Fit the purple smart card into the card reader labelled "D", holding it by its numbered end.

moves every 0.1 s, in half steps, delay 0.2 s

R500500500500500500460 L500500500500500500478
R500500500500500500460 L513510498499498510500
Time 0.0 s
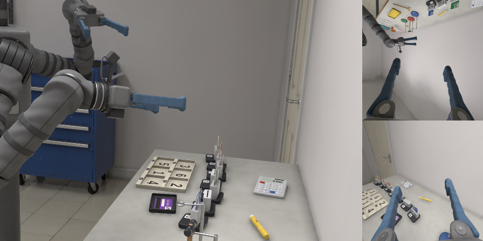C513 R495556524588515545548475416124e381607487 L440519627557525422582492557124e396569728

R500500500500500500460 L532524491495492526500
L557544483491486545500
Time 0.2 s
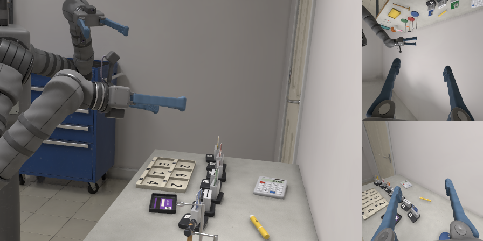C513 R495556524588515545548475416124e382607487 L440519627557526422582493557124e396569728

R500500500500500500460 L573562478486480561500
R500500500500500500460 L586582471484472575500
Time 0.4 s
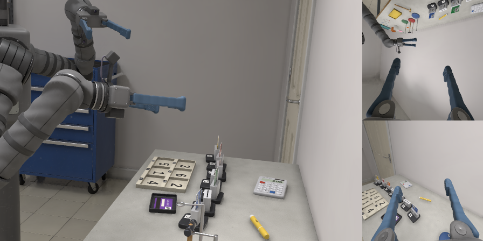C513 R495556524588515545548475416101e382607487 L444523626556530423580504560115e398569726

R500500500500500500460 L594598465482464584500
R500500500500500500460 L593612459479458587500e550518437
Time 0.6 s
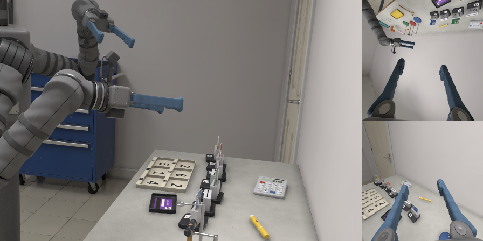C513 R495556524588516545547475416084e381607487 L451529623554539425573523565102e402569723

R500500500500500500460 L590620456476452589500e546530428
R500500500500500500470 L583628451477448587500e541540423
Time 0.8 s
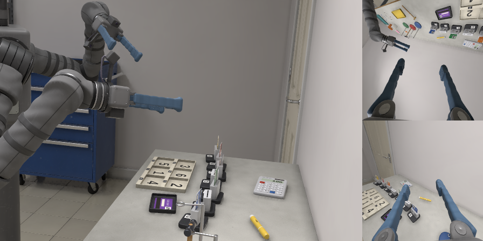C513 R495556524588516545547475416052e382607487 L460538620551548429556545570102e406569718

L578632448477446587500
L572636446477446587500
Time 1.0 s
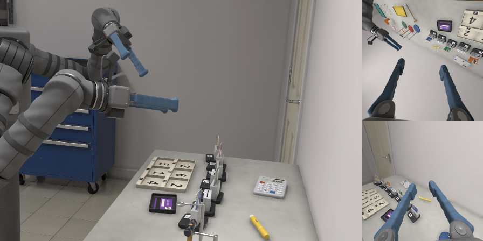C513 R495556524588516545547475416023e382607487 L467549616547556432531562572102e410573712

L564638446477444585500
L558642446479442586500e518542424
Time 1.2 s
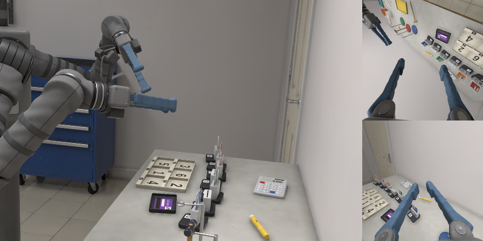C513 R495556524588516545547475416022e382607487 L474560611542563435502571570102e413577705

L552644444480442584500e514538425
L547646445482440584500e513528433
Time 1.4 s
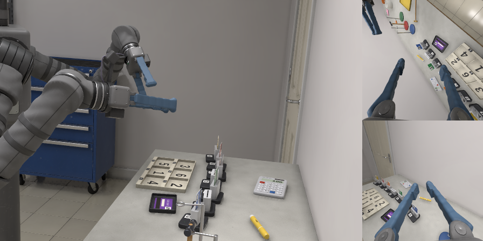C513 R495556524588516545547475416022e382607487 L479572607536569437473573563102e414581698

L541648445483440585500e511530428
L538646449486440583500e511524426
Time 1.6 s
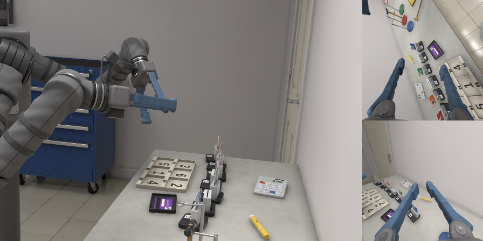C513 R495556524588516545547475416022e381607487 L483585602528573438445565552102e416583692

L533646451488442582500e512520424
L529634458490446576500e511514426
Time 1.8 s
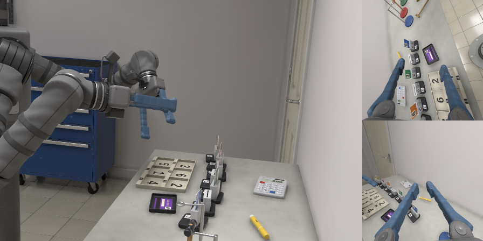C513 R495556524588516545547475416022e381607487 L487598597520576439422550537102e417586685

L525620466493454567500e512506431
L518596474496462555500e512496443
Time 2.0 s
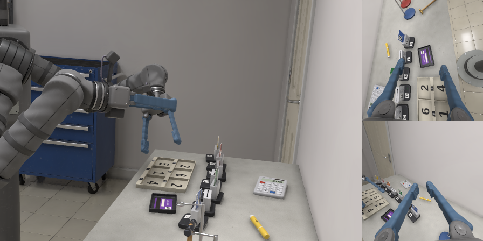C513 R495556524588516545547475416022e381607487 L489610593511578439407530522102e418587679

L514574481500470544500e513488456
L510548488500480529500e510490472
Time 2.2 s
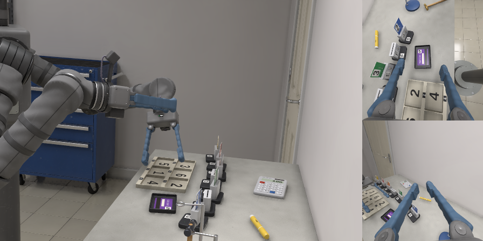C513 R495556524588516545547475416022e381607487 L491619591504579438401513510102e419587673

hold
L502510499
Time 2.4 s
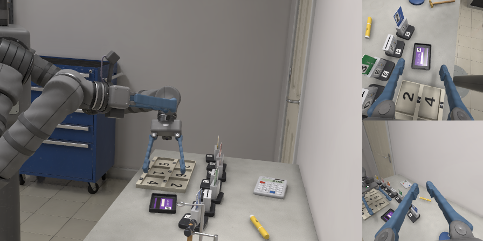C513 R495556524588516545547475416022e381607487 L492624590499579438400502503102e420585670

hold
hold
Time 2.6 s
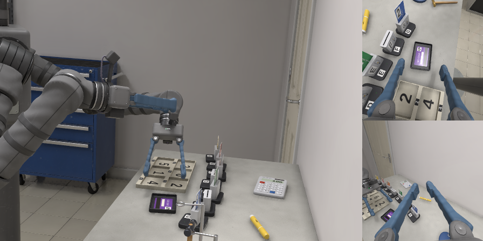C513 R495556524588516545547475416022e381607487 L492625589499579438400500502102e420585669

L501502498
L502514494
L502530486
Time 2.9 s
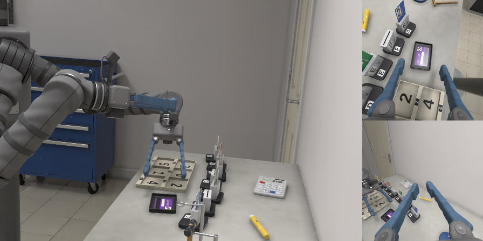C513 R495556524588516545547475416022e382607487 L492625589499579438400500502102e420585669

L502546480
L501556475500498500500
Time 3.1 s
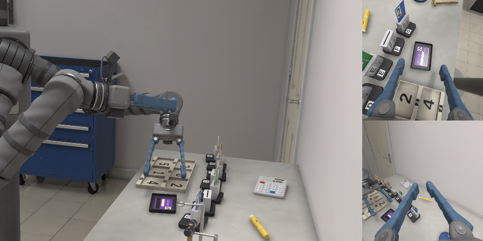C513 R495556524588516545547475416022e382607487 L493627589499579438400500502102e420585668

L500556477e498508479
L502550480e499504483
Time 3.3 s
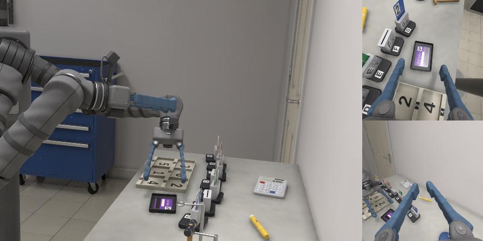C513 R495556524588516545547475416022e381607487 L493631587499579438400500502102e420587666

L502540486
L501528490
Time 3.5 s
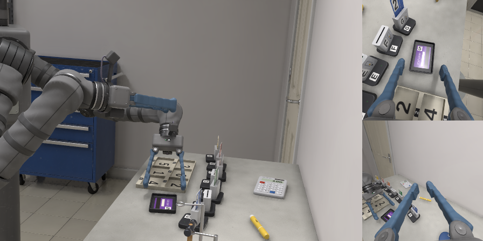C513 R495556524588516545547475416022e382607487 L493636585499579438400500501102e420587664

L500518494
hold
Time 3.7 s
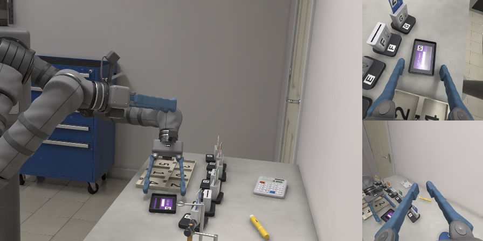C513 R495556524588516545547475416022e381607487 L493639584499579438400500501102e420587663

hold
hold
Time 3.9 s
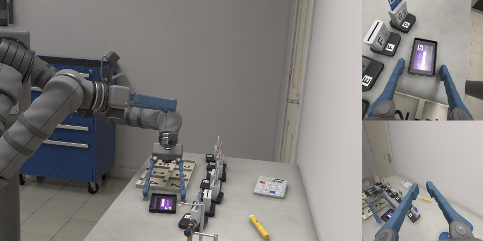C513 R495556524588516545547475416022e382607487 L493641583499579438400500501102e419587662

hold
L500500500500500500467
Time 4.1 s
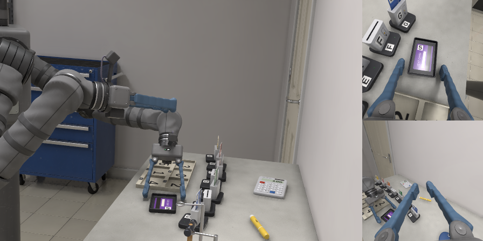C513 R495556524588516545547475416022e382607487 L493641583499579438400500501102e419588662

hold
hold
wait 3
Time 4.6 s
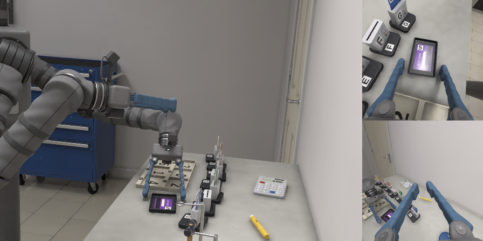C513 R495556524588516545547475416022e381607487 L493641583499579438400500501101e419588662

hold
hold
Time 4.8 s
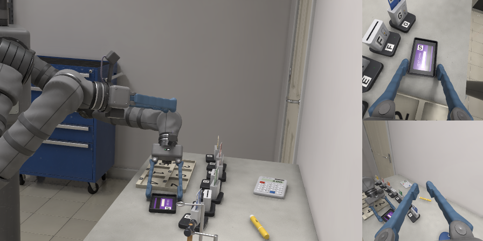C513 R495556524588516545547475416022e381607487 L493641583499579438400500501079e419588662

hold
Le507486512
Le513478520
Le515470525
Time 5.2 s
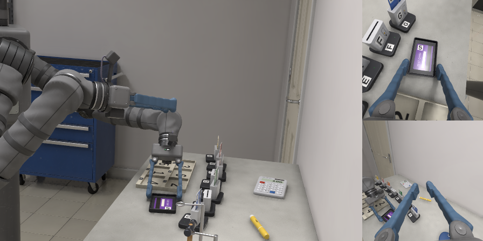C513 R495556524588516545547475416022e381607487 L493641583499579438400500501078e420587663

R501502504502498501500 L501498502e515472521
R506506516505496504500 L499494502e512478516
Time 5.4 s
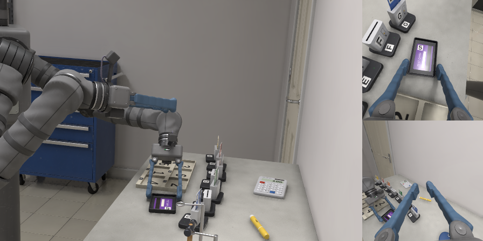C513 R495556524588516545547475416022e381607487 L493641583499579438400500501078e421585665

R511514532510492507500 L499490502e507484512
R516522553516486511500 L499482502
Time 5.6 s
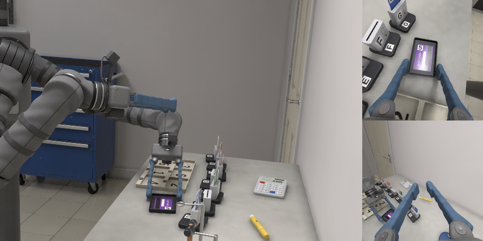C513 R495556525588516545548475416022e382607487 L493641583499579438400500501078e422583666

R520528575521480514500 L499478504
R523528600526472518500 L496472505
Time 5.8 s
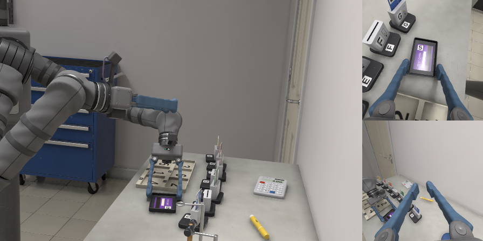C513 R496557528586516548550479416022e384607487 L493640583499579438400500501078e423581667

R522526623529466521500 L496468507
R519520643529460523500 L495464509500496500500
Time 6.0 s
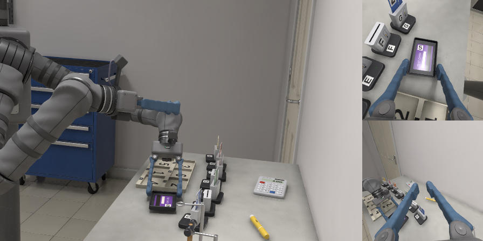C513 R498560534582516554556487418022e388608488 L493638583500579438400500501078e423581669

R513514656527458522500 L497464512498490499500
R503506661522456523500e599498519 L496464515494486500500
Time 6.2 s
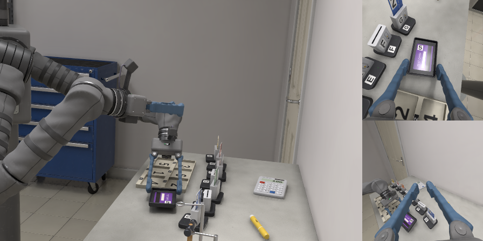C513 R500562545575516564565498424022e394609489 L492635584500579438400500501078e423580671

R491498664519454522500e606494523 L496466515489484501500
R482490661513452520500e612486524 L493466517485484500500
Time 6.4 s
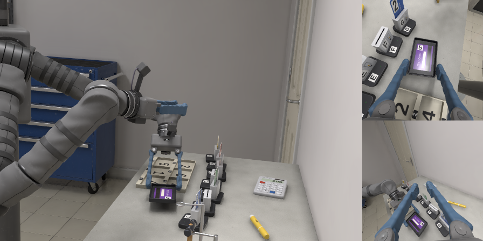C513 R501563559565515574574509433022e402609490 L492632585502579438400500497078e422581674

R474484661509450519500e615478527 L495466517482484499500
R462478658504450516500e617472534 L493466517480484498500
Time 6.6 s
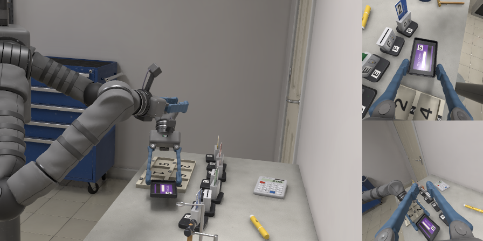C513 R500563573553515583582517445022e411608493 L492629586505577436400500492078e420582678

R453476653500450515500e621466542 L493466517478482498500
R442474650494450513500e623460551 L493464517476482495500
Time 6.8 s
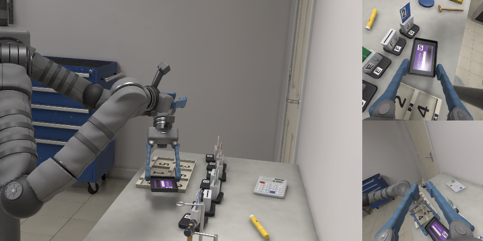C513 R498561587540516591588523458022e422605495 L491626588509573432401500488078e418585682

R433474645488450513500e624454561 L492464519474482495500
R424476640482450511500 L492464519471482493500
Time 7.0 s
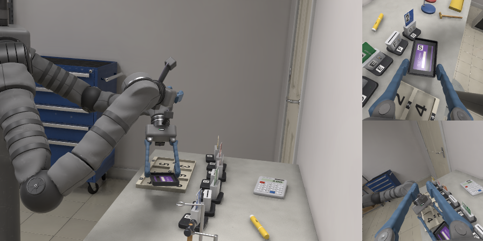C513 R494559600525517595592527471022e432602499 L490623589513569429402500482078e414589686

R414478635479450508500 L492462519469480493500
R404482630471450506500 L492460519467480490500
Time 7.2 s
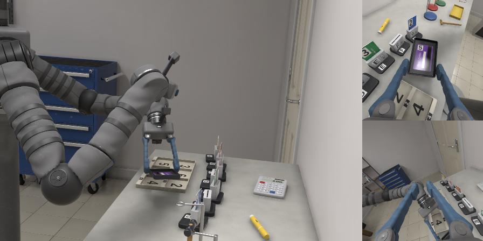C513 R488557613510521597594530484022e443598505 L490620591518563425403500477078e410593689

R396486622464452502500e614422608 L492458519466478488500
R388494613456454500500 L492454519462478487500
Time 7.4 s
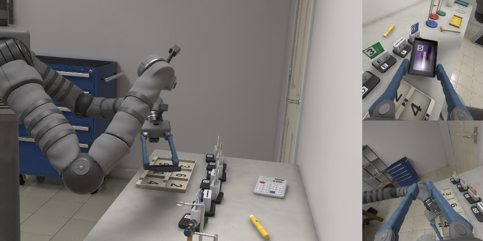C513 R481555625495528596595531496022e453592513 L489616592524555420404500471078e405598692

R382506603447456495500 L492450519461476484500
R385518587438462492500 L492448519459476482500
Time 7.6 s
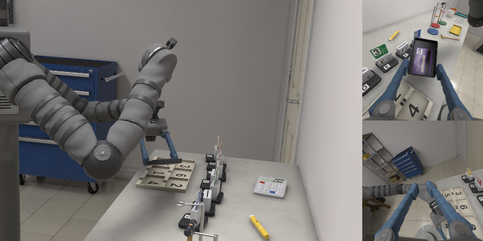C513 R472554635481538591594532506022e462585523 L489613594531546417406500465078e399604693

R393530567433468487500 L493446517458476479500
R410540543428478481500 L494446515459476477500
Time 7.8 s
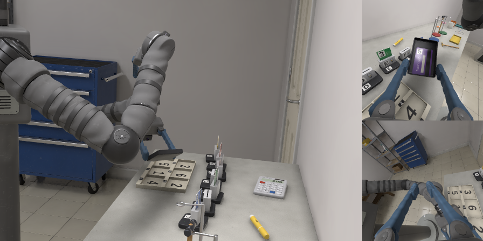C513 R461555644471552580594533513022e470575534 L488608596539535415409500458078e392610692

R429548521428486477500 L494446513461476478500
R453552503427496472500e520368602 L495446511463478477500
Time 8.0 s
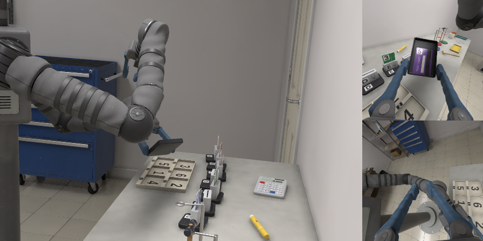C513 R452558650466568565593532516022e476563545 L487604597547522414412500452078e384615689

R475552486428504468500e507374590 L496444507465480477500
R498548472431514465500e498378579 L496444505469480476500
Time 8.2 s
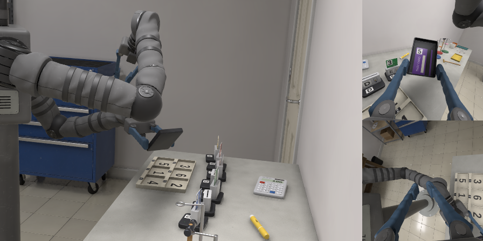C513 R446562651469583547595528513022e478551554 L487599598554509416416500446078e378620685

R516540459433520464500 L496446505471482479500
R536530448437528461500 L497448503473482478500
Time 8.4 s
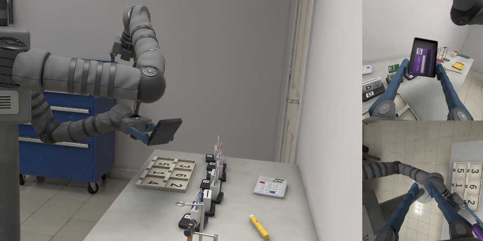C513 R444567650478593528598521506022e478541561 L487594599559496419419500441078e374623681

R554518437439534459500 L499448504475484480500
R569504427442540456500 L499448502478486481500
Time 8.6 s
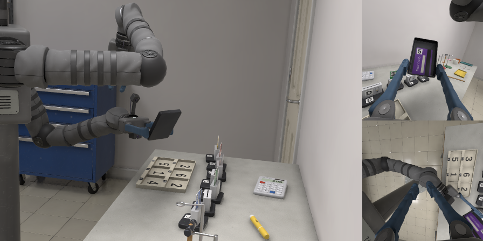C513 R446571646490599510599510497022e477531566 L486590599562486423422500437078e370626676

R581488417446546455500 L499448504480488482500
R590468407449550452500 L499450504484490485500
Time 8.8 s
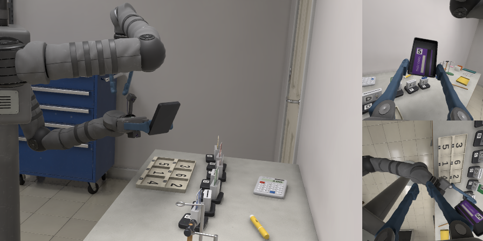C513 R451572641502600493599496486022e475521569 L486585599565477428425500433078e368627670

R595450403454554449500e451372502 L496450505485490487500
R592432398460554451500e441366495 L498452506488492490500
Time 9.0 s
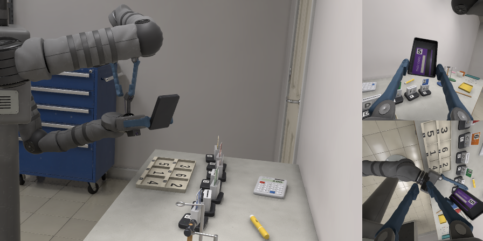C513 R458572634514596476595480474022e472511570 L486581600566469431428500431078e367628666

R585422402467552455500e436376490 L498456508492494491500
R570422412476546462500e437392488 L498464508
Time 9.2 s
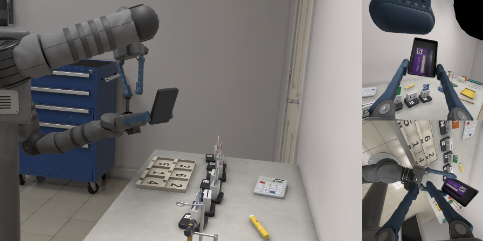C513 R466567625522589460585462463022e467500569 L486576600567464435430499429078e366628663

R552430428482538468500 L498472508
R537442444488528476500 L498478508
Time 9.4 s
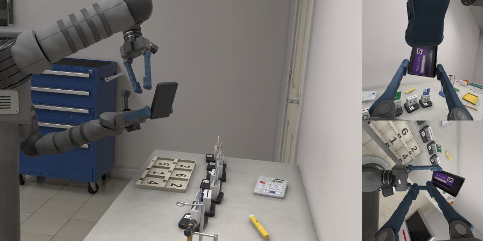C513 R474560617526581448573448455022e462490568 L486573601567461436431500428078e367628662

R524458461492520483500 L498484506
R513476477495510490500 L499490504
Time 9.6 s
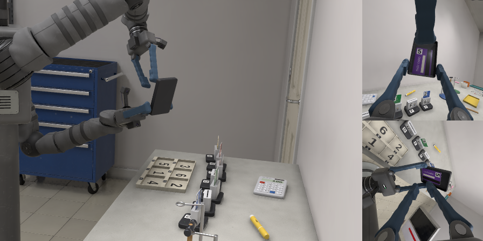C513 R478554610528576442562439450022e458484567 L485570602567461437431500428078e367628663

R505490491497504495500
hold
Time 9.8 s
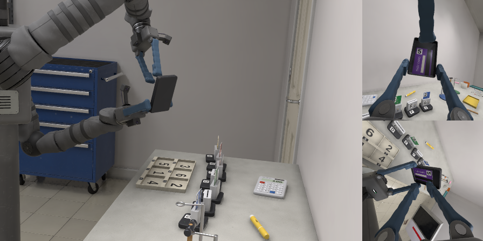C513 R480551607527574439556436448022e456482566 L485569602567461437431500428078e368628664

hold
hold
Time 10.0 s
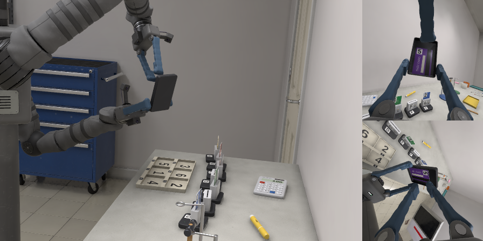C513 R480550606528573438555435448022e456482566 L485569602567461437431500428078e368628664

Le510496530
Le518488566
Le527480591
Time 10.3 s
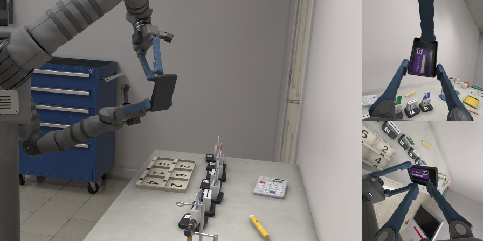C513 R480550607528573438555435448022e456482566 L485569602567461437431500428078e368627665

Le529476592
Le528474581
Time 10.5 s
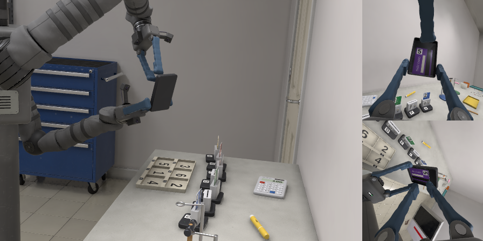C513 R480550607528573438555435448022e456482566 L485569602567460437431500427078e370626672

Le526474566
Le522476552
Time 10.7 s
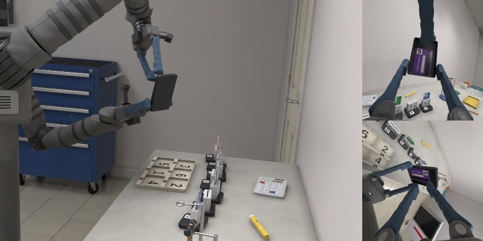C513 R480550607528573438555435448022e456482566 L485569602567460437431500427078e372624680

Le517480541
hold
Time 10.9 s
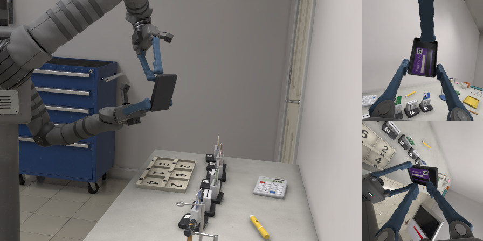C513 R480550607528573438555435448022e456482566 L485569602567460437431500427078e374622685

Le512488524
hold
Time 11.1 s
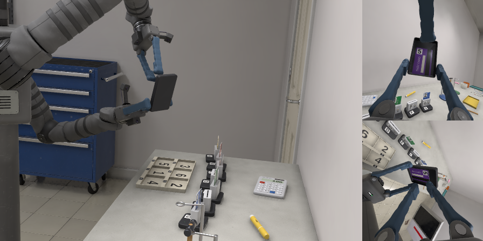C513 R480550607528573438555435448022e456482566 L485569602567461437431500427078e376620688

R501502498499500498500
R503506497495500494500 L500500500497500495500e492508483
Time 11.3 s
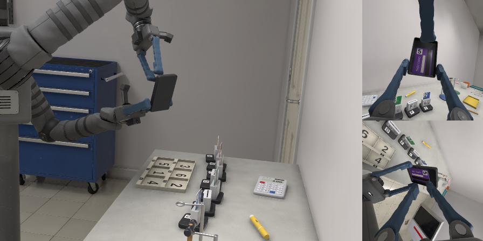C513 R480550607528573438555435448022e456482566 L485569602567460437431500427078e377619689

R506512495492500491500 L499500502492500491500
R507516496487500488500 L497500503486500485500
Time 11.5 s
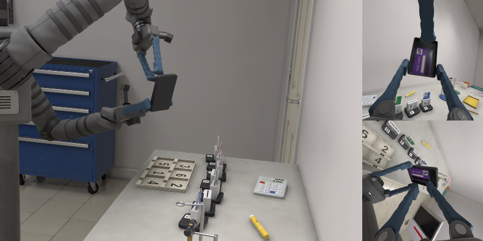C513 R480550606529573437554434448022e456482567 L485569602567460437431500428078e376620689

R506518493484500483500 L496500505482500482500
R503516497481500480500 L496502505481500480500
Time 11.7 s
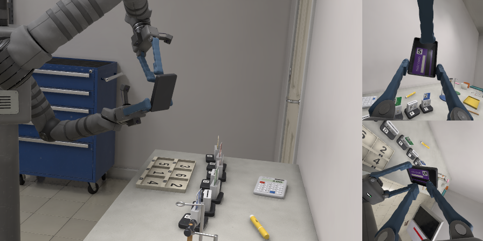C513 R481551606530570436553431450022e456482569 L485569602565457438431500428078e374622684

R500514500479500479500 L496500505479500479500
R494510507480500477500 L494502505478500477500
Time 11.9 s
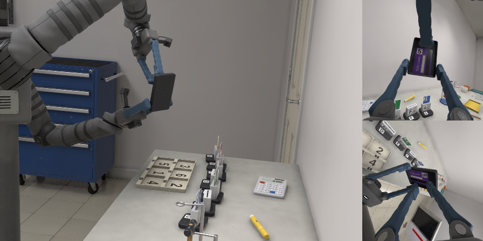C513 R481553606534565432549426453022e455482572 L485569603562450440431500428078e371625675

R488508511480500477500 L494502505477500479500
R488506513481500480500e464498567 L494502505479500479500
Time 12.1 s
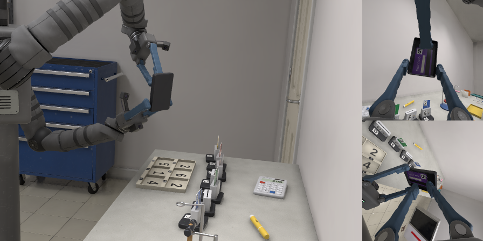C513 R481554606538558428544420458022e453482578 L484569603559443443431500428078e370627666

R488506511484500483500e466498559 L497500503482498482500
R491504508489500488500 L498500501489498488500
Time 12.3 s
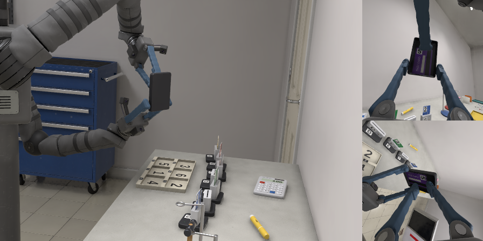C513 R480555607542551425538415463022e450482583 L484569604555435447431500428078e369627660

R495504503 L500500500493500494500e506498493
R498506501502500501500 L500500500498500499500e504498514
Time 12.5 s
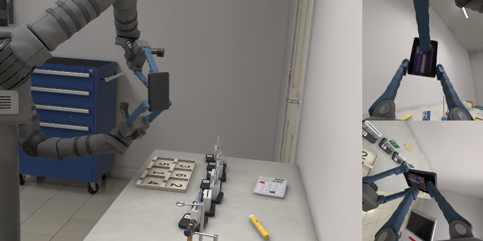C513 R479555608544545422534412468022e447482588 L484569604551430451431500428078e370627656

R500510500508500509500 L502500501501500502500e503500524
R502516499516500517500 L501498498507500506500e498502529
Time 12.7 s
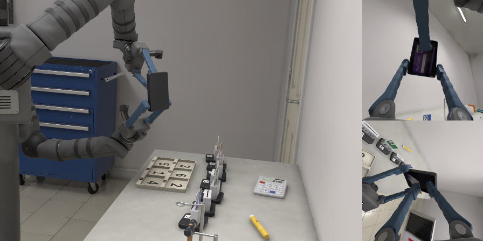C513 R479556608545543422532411469022e447482588 L483569604550428452431500428078e370627656

R502520499522500523500 L502498499511500512500e496502536
R503526497529500529500 L503500497516500515500
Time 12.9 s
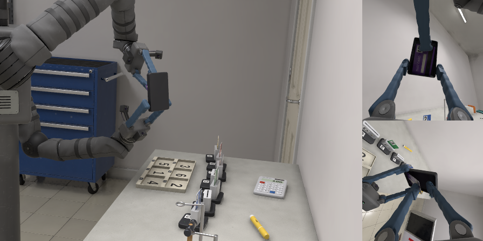C513 R479557608544547423535412467022e449483586 L484569604551429452431500427078e370627658

R503526497534500535500 L503498497518500518500
R503526497535500537500 L503498497519500520500
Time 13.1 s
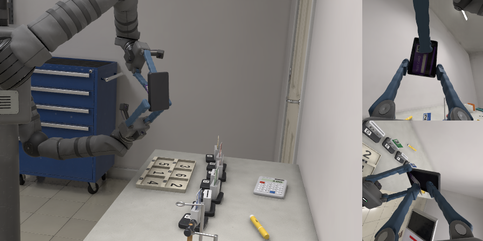C513 R479559608540555426541418461022e453484580 L484569604554433449431500427078e370627662

R502522499532500534500 L503498497517500520500
R500516500526500526500 L503500497516500517500
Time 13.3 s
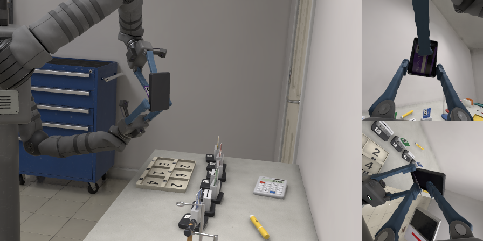C513 R479561607533566433549427453022e458487572 L484569603557439446431500427078e370627668

R500510500520500518500 L502500499511500512500
R500506500511500512500
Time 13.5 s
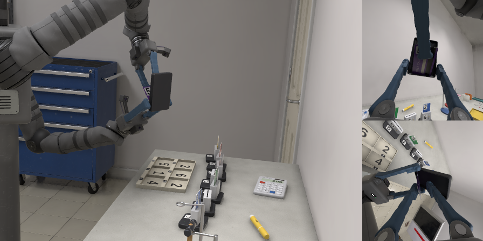C513 R480563607526575439556437447022e462489566 L484569603561445443431500427078e371626674

hold
hold
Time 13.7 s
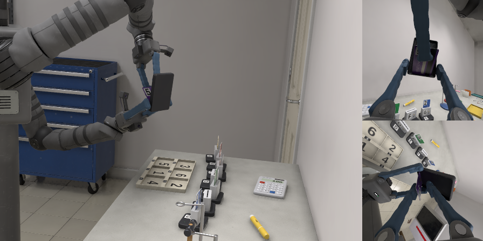C513 R480564607522580444560443443022e463491563 L485569603563449441431500427078e372625678

R500500500500500500478 L500498500
hold
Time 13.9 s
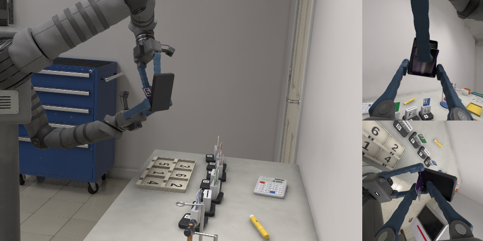C513 R480564607521580444560445443022e463491563 L485569603563450441431500427078e372625678

hold
hold
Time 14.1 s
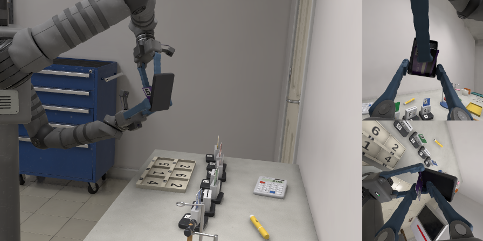C513 R480564607521580444560445443022e464491563 L485569603563450441431500427078e372625678

hold
hold
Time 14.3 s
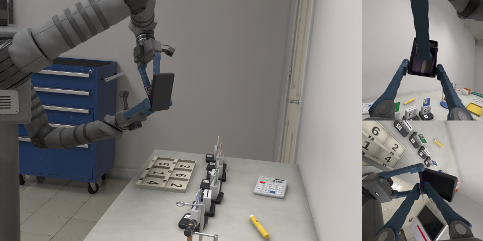C513 R480564607521580444560445443000e464491563 L485569603563450441431500427078e372624678

hold
R498490506 L502502501
R498476514 L504502501
R504464522506508495500 L513514506503502503500
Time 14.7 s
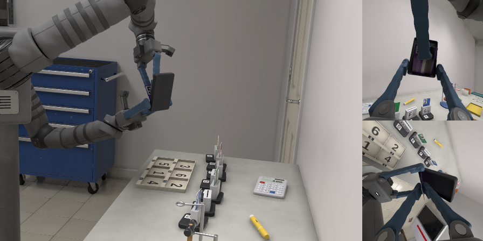C513 R480564607521580444560445443000e463491563 L485569603563450441431500427078e372625678

R512458529512518489500 L528528512508506509500
R527462529524534482500 L542548519514510515500
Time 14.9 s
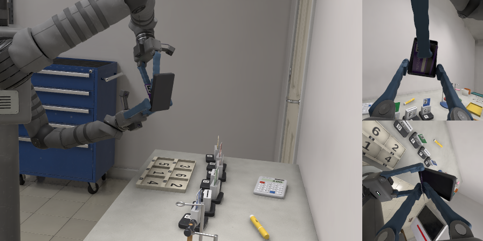C513 R479561609521581445560445442000e462489564 L485569603563450441431500427078e372624678

R540472528533550474500 L551560523520512518500
R556486523541564468500 L553572524526514524500
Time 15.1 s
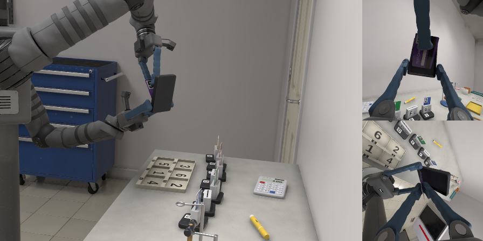C513 R481558611520582446554445437000e461488564 L488572604563453438430500429078e375622683

R567500520545572467500 L553578524533518529500
R579516515546578470500e545568453 L548582520539522532500
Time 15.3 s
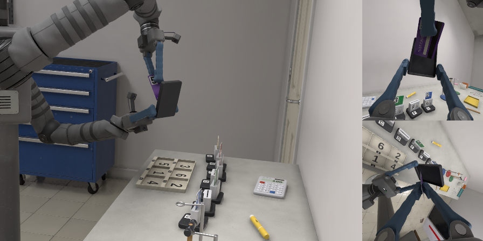C513 R484555614519586452539449424000e463490562 L492577606563460433427500431078e380617691

R586528511547580474500 L541584516544524534500
R594544507546582478500 L529584507548526535500
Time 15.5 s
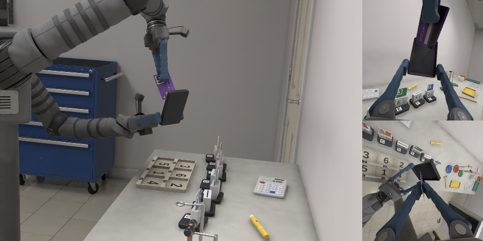C513 R490555615518590460516457411000e467495558 L496584608562472427423500436078e387609701

R595552503545584480500 L519584499553528534500
R594564500544586484500 L510582488557530533500
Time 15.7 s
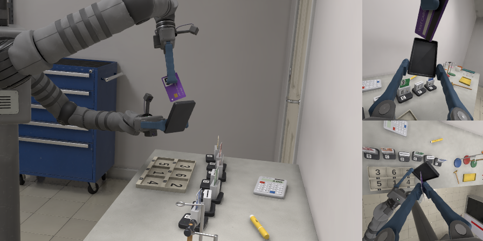C513 R498558616516594469491470405000e471502554 L500591608558487420419500441078e395596709

R592572500543586488500 L502580480561532533500e603324503
R590580499543586494500 L493578467564532529500e603330468
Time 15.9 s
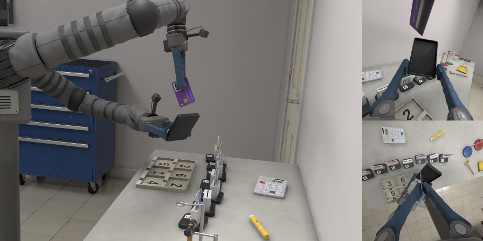C513 R506563617514596478465484408000e474510551 L501598608551505414414500449078e403582714

R584586499542588498500 L485578458565534527500e599344433
R577590500541588502500 L480576446564534523500
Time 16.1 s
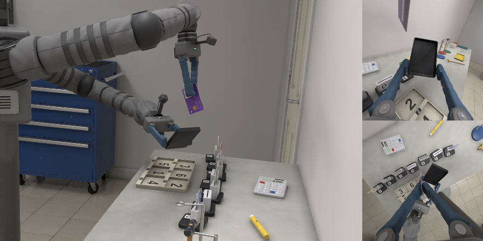C513 R514569617512598487442496419000e476519548 L501605606542525413410500457078e412568712

R568594501540588505500 L478576441563536519500
R560598503539588509500 L475576436561538514500
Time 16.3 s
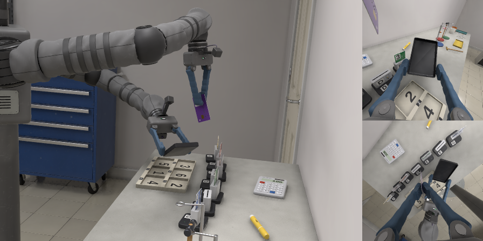C513 R521576617510599496423505437000e478528545 L500612602530544415406500466078e420556705

R551600504540588514500 L474578434558538509500
R538598505535582516500 L475574436544536505500
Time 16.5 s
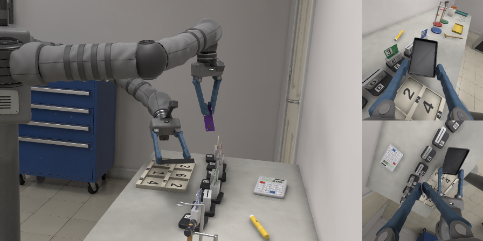C513 R527584617508600505409509460000e479537543 L498618596518560422403500477078e426549693

R528590504530572517500 L478570446529532502500
R516580503523550513500 L485566460515522500500
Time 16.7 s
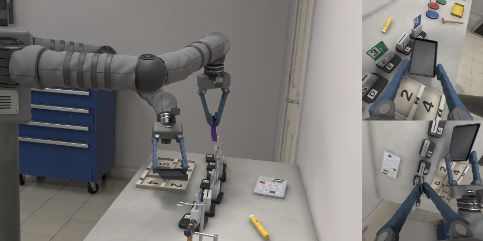C513 R531593617506599515401508486000e478546542 L496625591508572432401500489078e431546680

R510570503514528508500 L490564470
R506552502 L493554481
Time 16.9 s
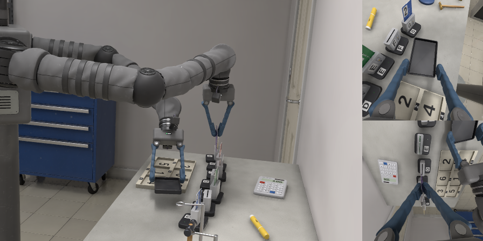C513 R534601617504597522400503508000e477553540 L494631586501578437400500498078e432549672

R503532503 L496538491
R499516502 L499522498500500500500
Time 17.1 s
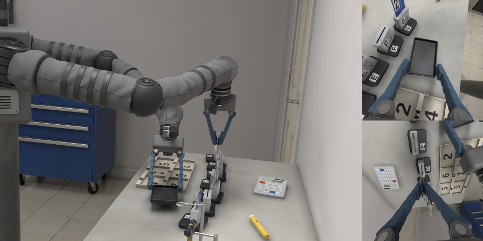C513 R534607617504597526401500516000e477557539 L493637584499579438400500501078e432553669

R499506502
hold
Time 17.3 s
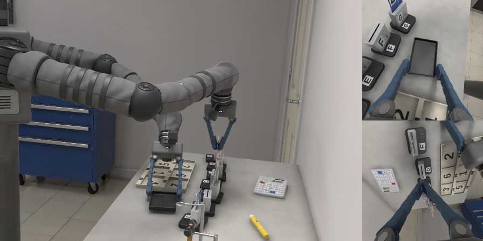C513 R535609618504597526401499516000e476558540 L493640583499579438400500501078e431554668

hold
hold
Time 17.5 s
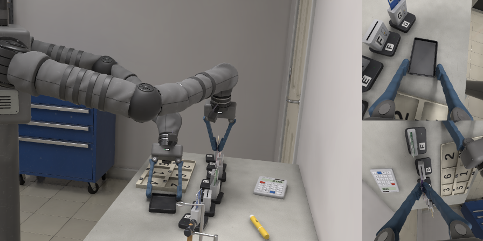C513 R535610618504597526401500516000e476558540 L493641583499579438400500501078e431555668

R498502499 L500500500500500500523
R498506499
R498508499
R498510499
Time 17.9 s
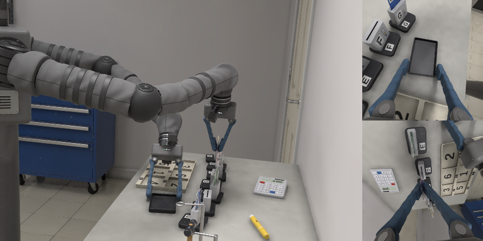C513 R534610618504597526401500516000e476558539 L493641583499579438400500501078e431555668

R498512499
R498514499499502498500
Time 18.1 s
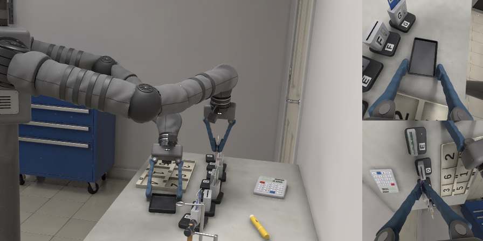C513 R534611618504597526401500516000e476559539 L493641583499579438400500501100e431555668

R498514499
R498512499 L500498500
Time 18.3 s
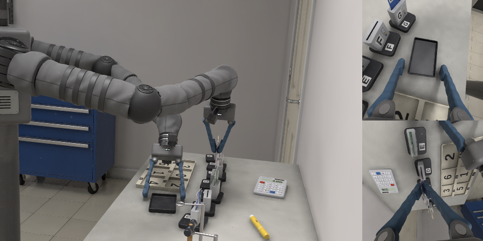C513 R534612618504597526401500516000e476559539 L493641583499579438400500501102e431555668

R498508499 L501484504
R498506499 L499466512
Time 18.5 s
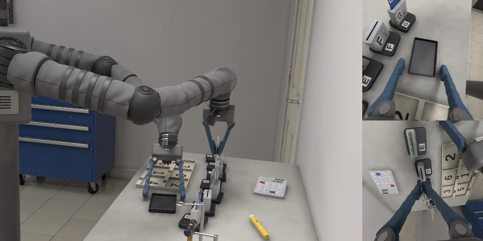C513 R534613618505597525401501517000e476560539 L493641583499579438400500501102e431555668

L497444524
L491428537
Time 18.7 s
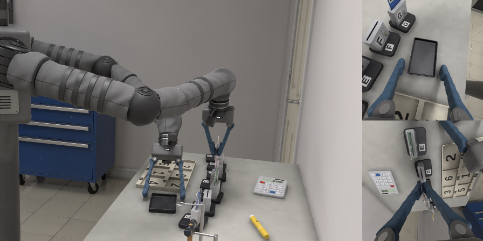C513 R534614617505597525401501517000e476561539 L493639583499579438400500501102e432553669

L484414556
L477406572
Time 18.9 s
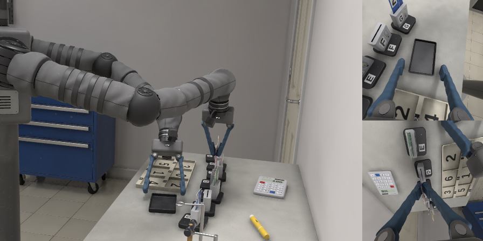C513 R534614617505597525401501517000e476561539 L493634586500579438400500501102e432548673

L468406587
L464410594
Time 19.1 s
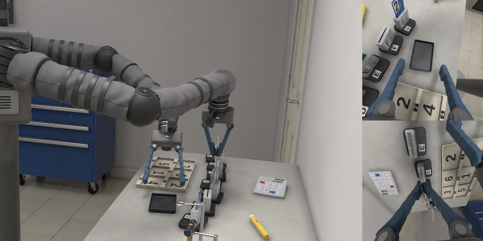C513 R534614617505597525401501517000e476561539 L491627591500579438400501501102e431541681

L464420587
L469432576
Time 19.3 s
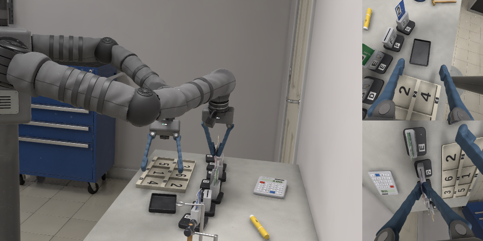C513 R534614617505597525401501517000e476561539 L488619598500579438400501501102e428534690

L476446560
L483458545
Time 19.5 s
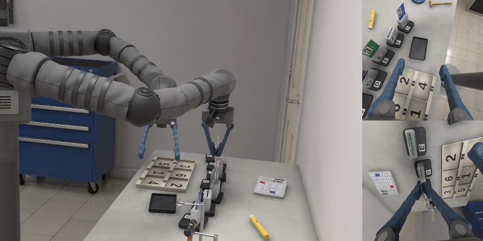C513 R534614617505597525401501517000e476561539 L485612606500579438400501501102e425528697

L488474526
L495488511
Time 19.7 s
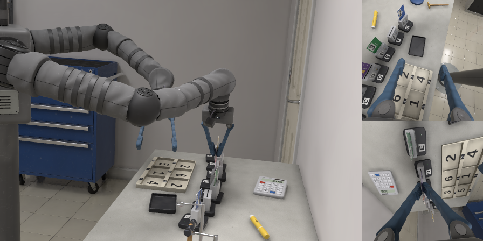C513 R534614617505597525401501517000e476561539 L483607611500579438400501501102e422525701

hold
hold
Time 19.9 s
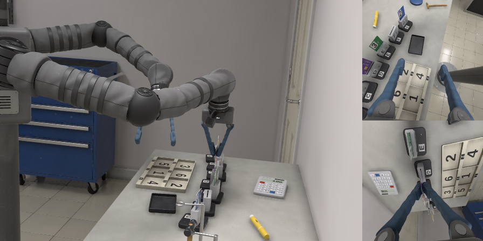C513 R534614617505597525401501517000e476561539 L482605613500579438400500501102e421524702

hold
R500502500
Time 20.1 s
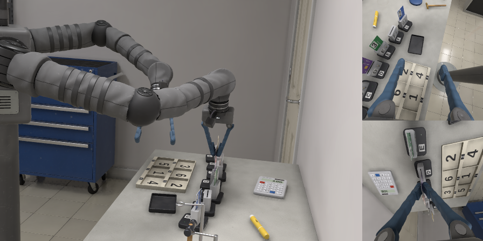C513 R534614617505597525401501517000e476561539 L482605613499579438400500501102e421524702

R502506501501500502500 L500500500
R502510499
R500512500
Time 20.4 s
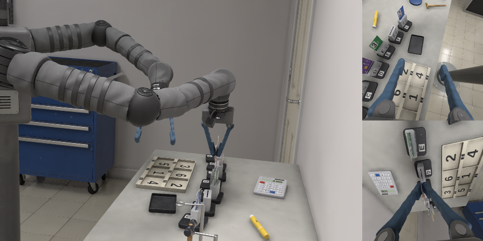C513 R534614617505597525401501517000e476561539 L482605613499579438400500501102e422524702

R500514500
R500514500
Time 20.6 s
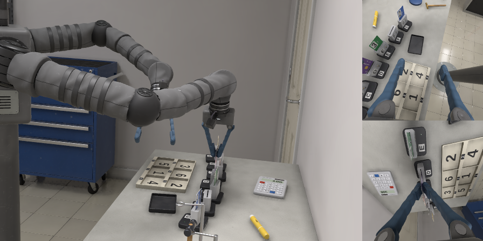C513 R534615617504597526401500517000e476561539 L482605613499579438400500501102e422524702

R500514500
R500514500
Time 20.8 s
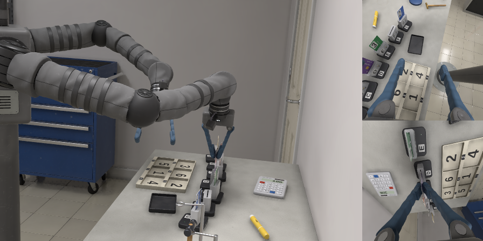C513 R534617617504597526401500517000e475562539 L482605613499579438400500501102e422524702

R500514500
R500514500
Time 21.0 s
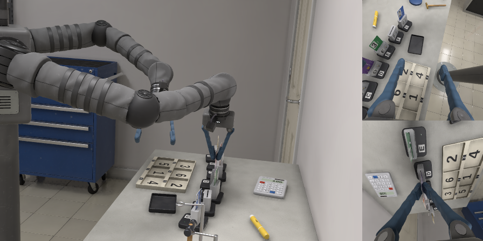C513 R534618617504597526401500517000e475562539 L482605613499579438400500501102e422524702

R500514500
R500514500
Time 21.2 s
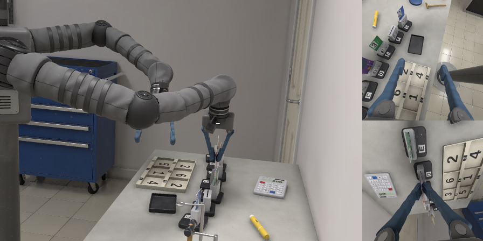C513 R534619617504597526401500517000e475563539 L482605613499579438400500501102e422524702

R500514500
R500514500
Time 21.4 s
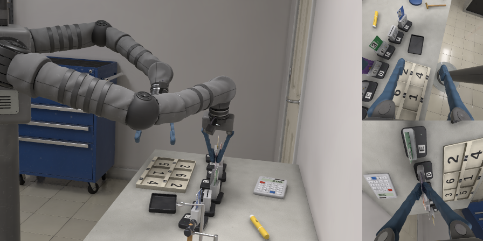C513 R534620617504597526401500517000e475564539 L482605613499579438400500501102e422524702

R500514500
R500514500
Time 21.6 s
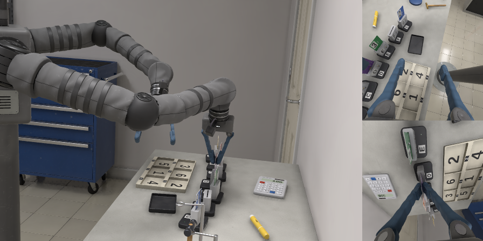C513 R534621617504597526401500517000e475564539 L482605613499579438400500501102e422524702

R500516500
R500516500
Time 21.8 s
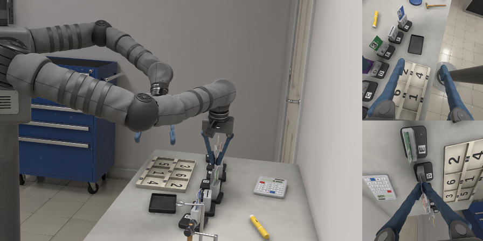C513 R534622617504597526401500517000e475565539 L482605613499579438400500501102e422524702

R500516500
R500516500
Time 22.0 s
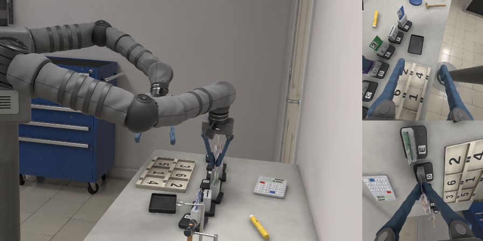C513 R534624617504597526401500517000e475565539 L482605613499579438400500501102e422524702

R500516500
R500516500
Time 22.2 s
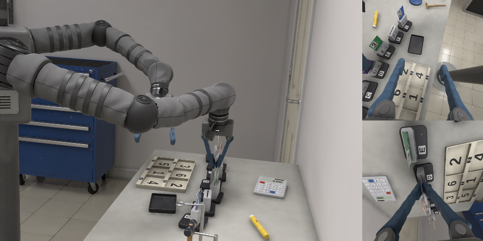C513 R534625617504597526401500517000e474566540 L482605613499579438400500501102e422524702

hold
hold
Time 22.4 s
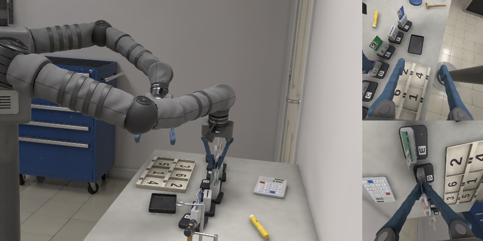C513 R534626617504597526401500517000e474567540 L482605613499579438400500501102e422524702

hold
R500500500
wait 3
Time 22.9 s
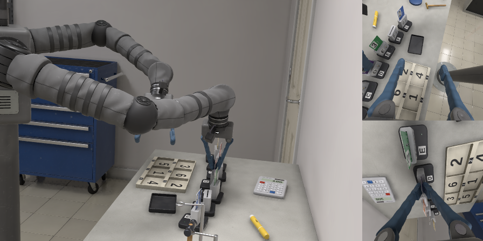C513 R534626617504597526401500517000e474567540 L482605613499579438400500501102e422524702

R500502500500500500522
R500504500
R500506500
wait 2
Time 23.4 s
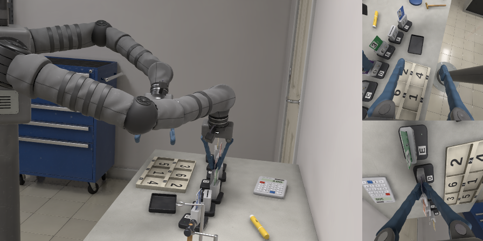C513 R534626617504597526401500517001e474567540 L482605613499579438400500501102e422524702

hold
hold
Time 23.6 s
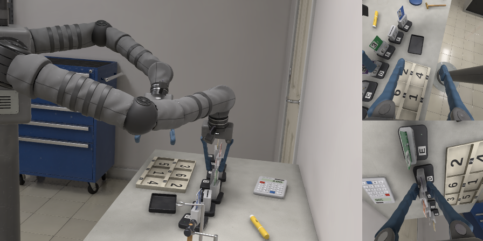C513 R534627617504597526401500517028e474567540 L482605613499579438400500501102e422524702

hold
R500498500
hold
R500496500
hold
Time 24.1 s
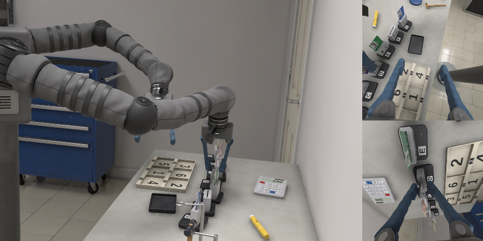C513 R534627617504597526401500517028e474567540 L482605613499579438400500501102e422524702

R501494498
R501484498
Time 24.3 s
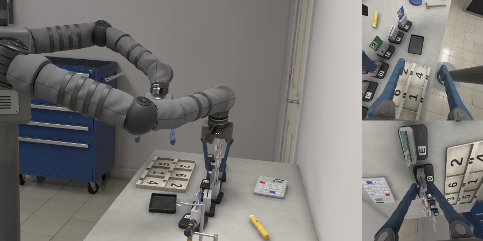C513 R534626617504597526401500517028e474567540 L482605613499579438400500501102e422524702

R499470498
R495452494
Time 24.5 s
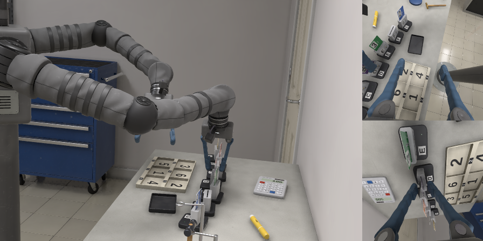C513 R534625617504597526401500517028e474566539 L482605613499579438400500501102e422524702

R490436491
R482420484
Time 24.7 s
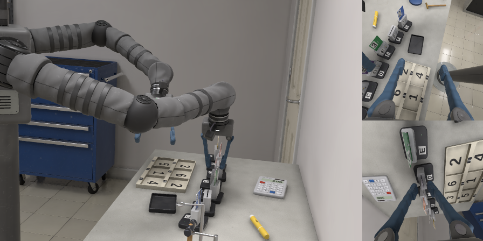C513 R534622617504597526401500517028e475565539 L482605613499579438400500501102e422524702

R472416481
R465420477
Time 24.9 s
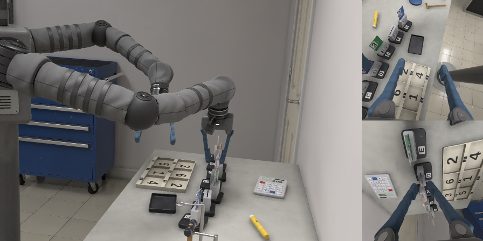C513 R532615616504597526401500517028e475562536 L482605613499579438400500501102e422524702

R464434479
R472446483
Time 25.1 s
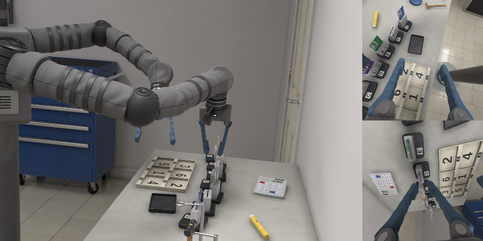C513 R530608614505597526401500517028e475559533 L482605613499579438400500501102e422524702

R481462488
R492478493
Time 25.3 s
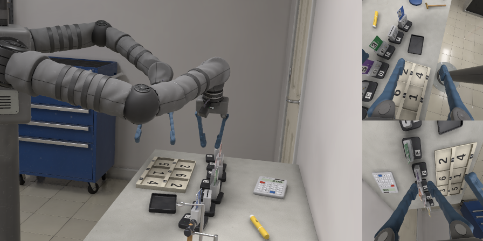C513 R527603612505597526401500517028e475556530 L482605613499579438400500501102e422524702

hold
hold
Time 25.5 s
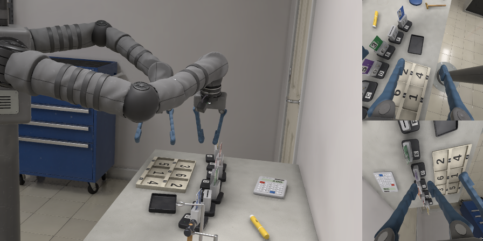C513 R526600611505597526401500517028e475555528 L482605613499579438400500501102e422524702

hold
hold
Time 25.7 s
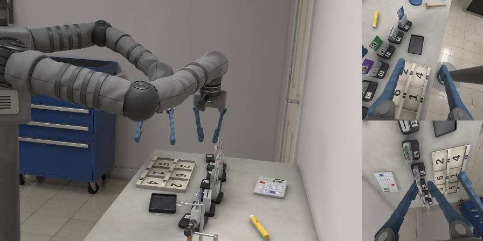C513 R526600611504597526401500517028e475555528 L482605613499579438400500501102e422524702

hold
hold
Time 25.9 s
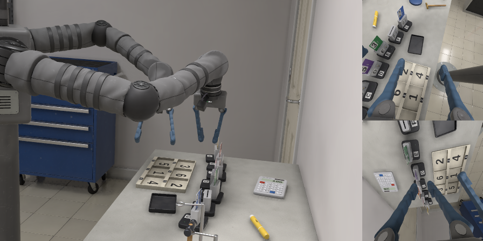C513 R526600611504597526401500517028e475555529 L482605613499579438400500501102e422524702

hold
hold
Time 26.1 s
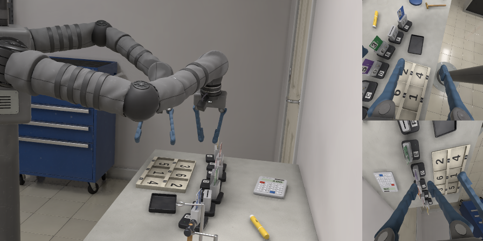C513 R526600611504597526401500517028e475555529 L482605613499579438400500501102e422524702

hold
hold
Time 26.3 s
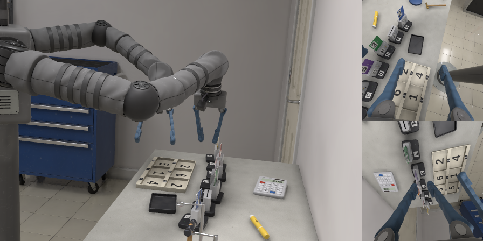C513 R526600611504597526401500517028e475555529 L482605613499579438400500501102e422524702

done
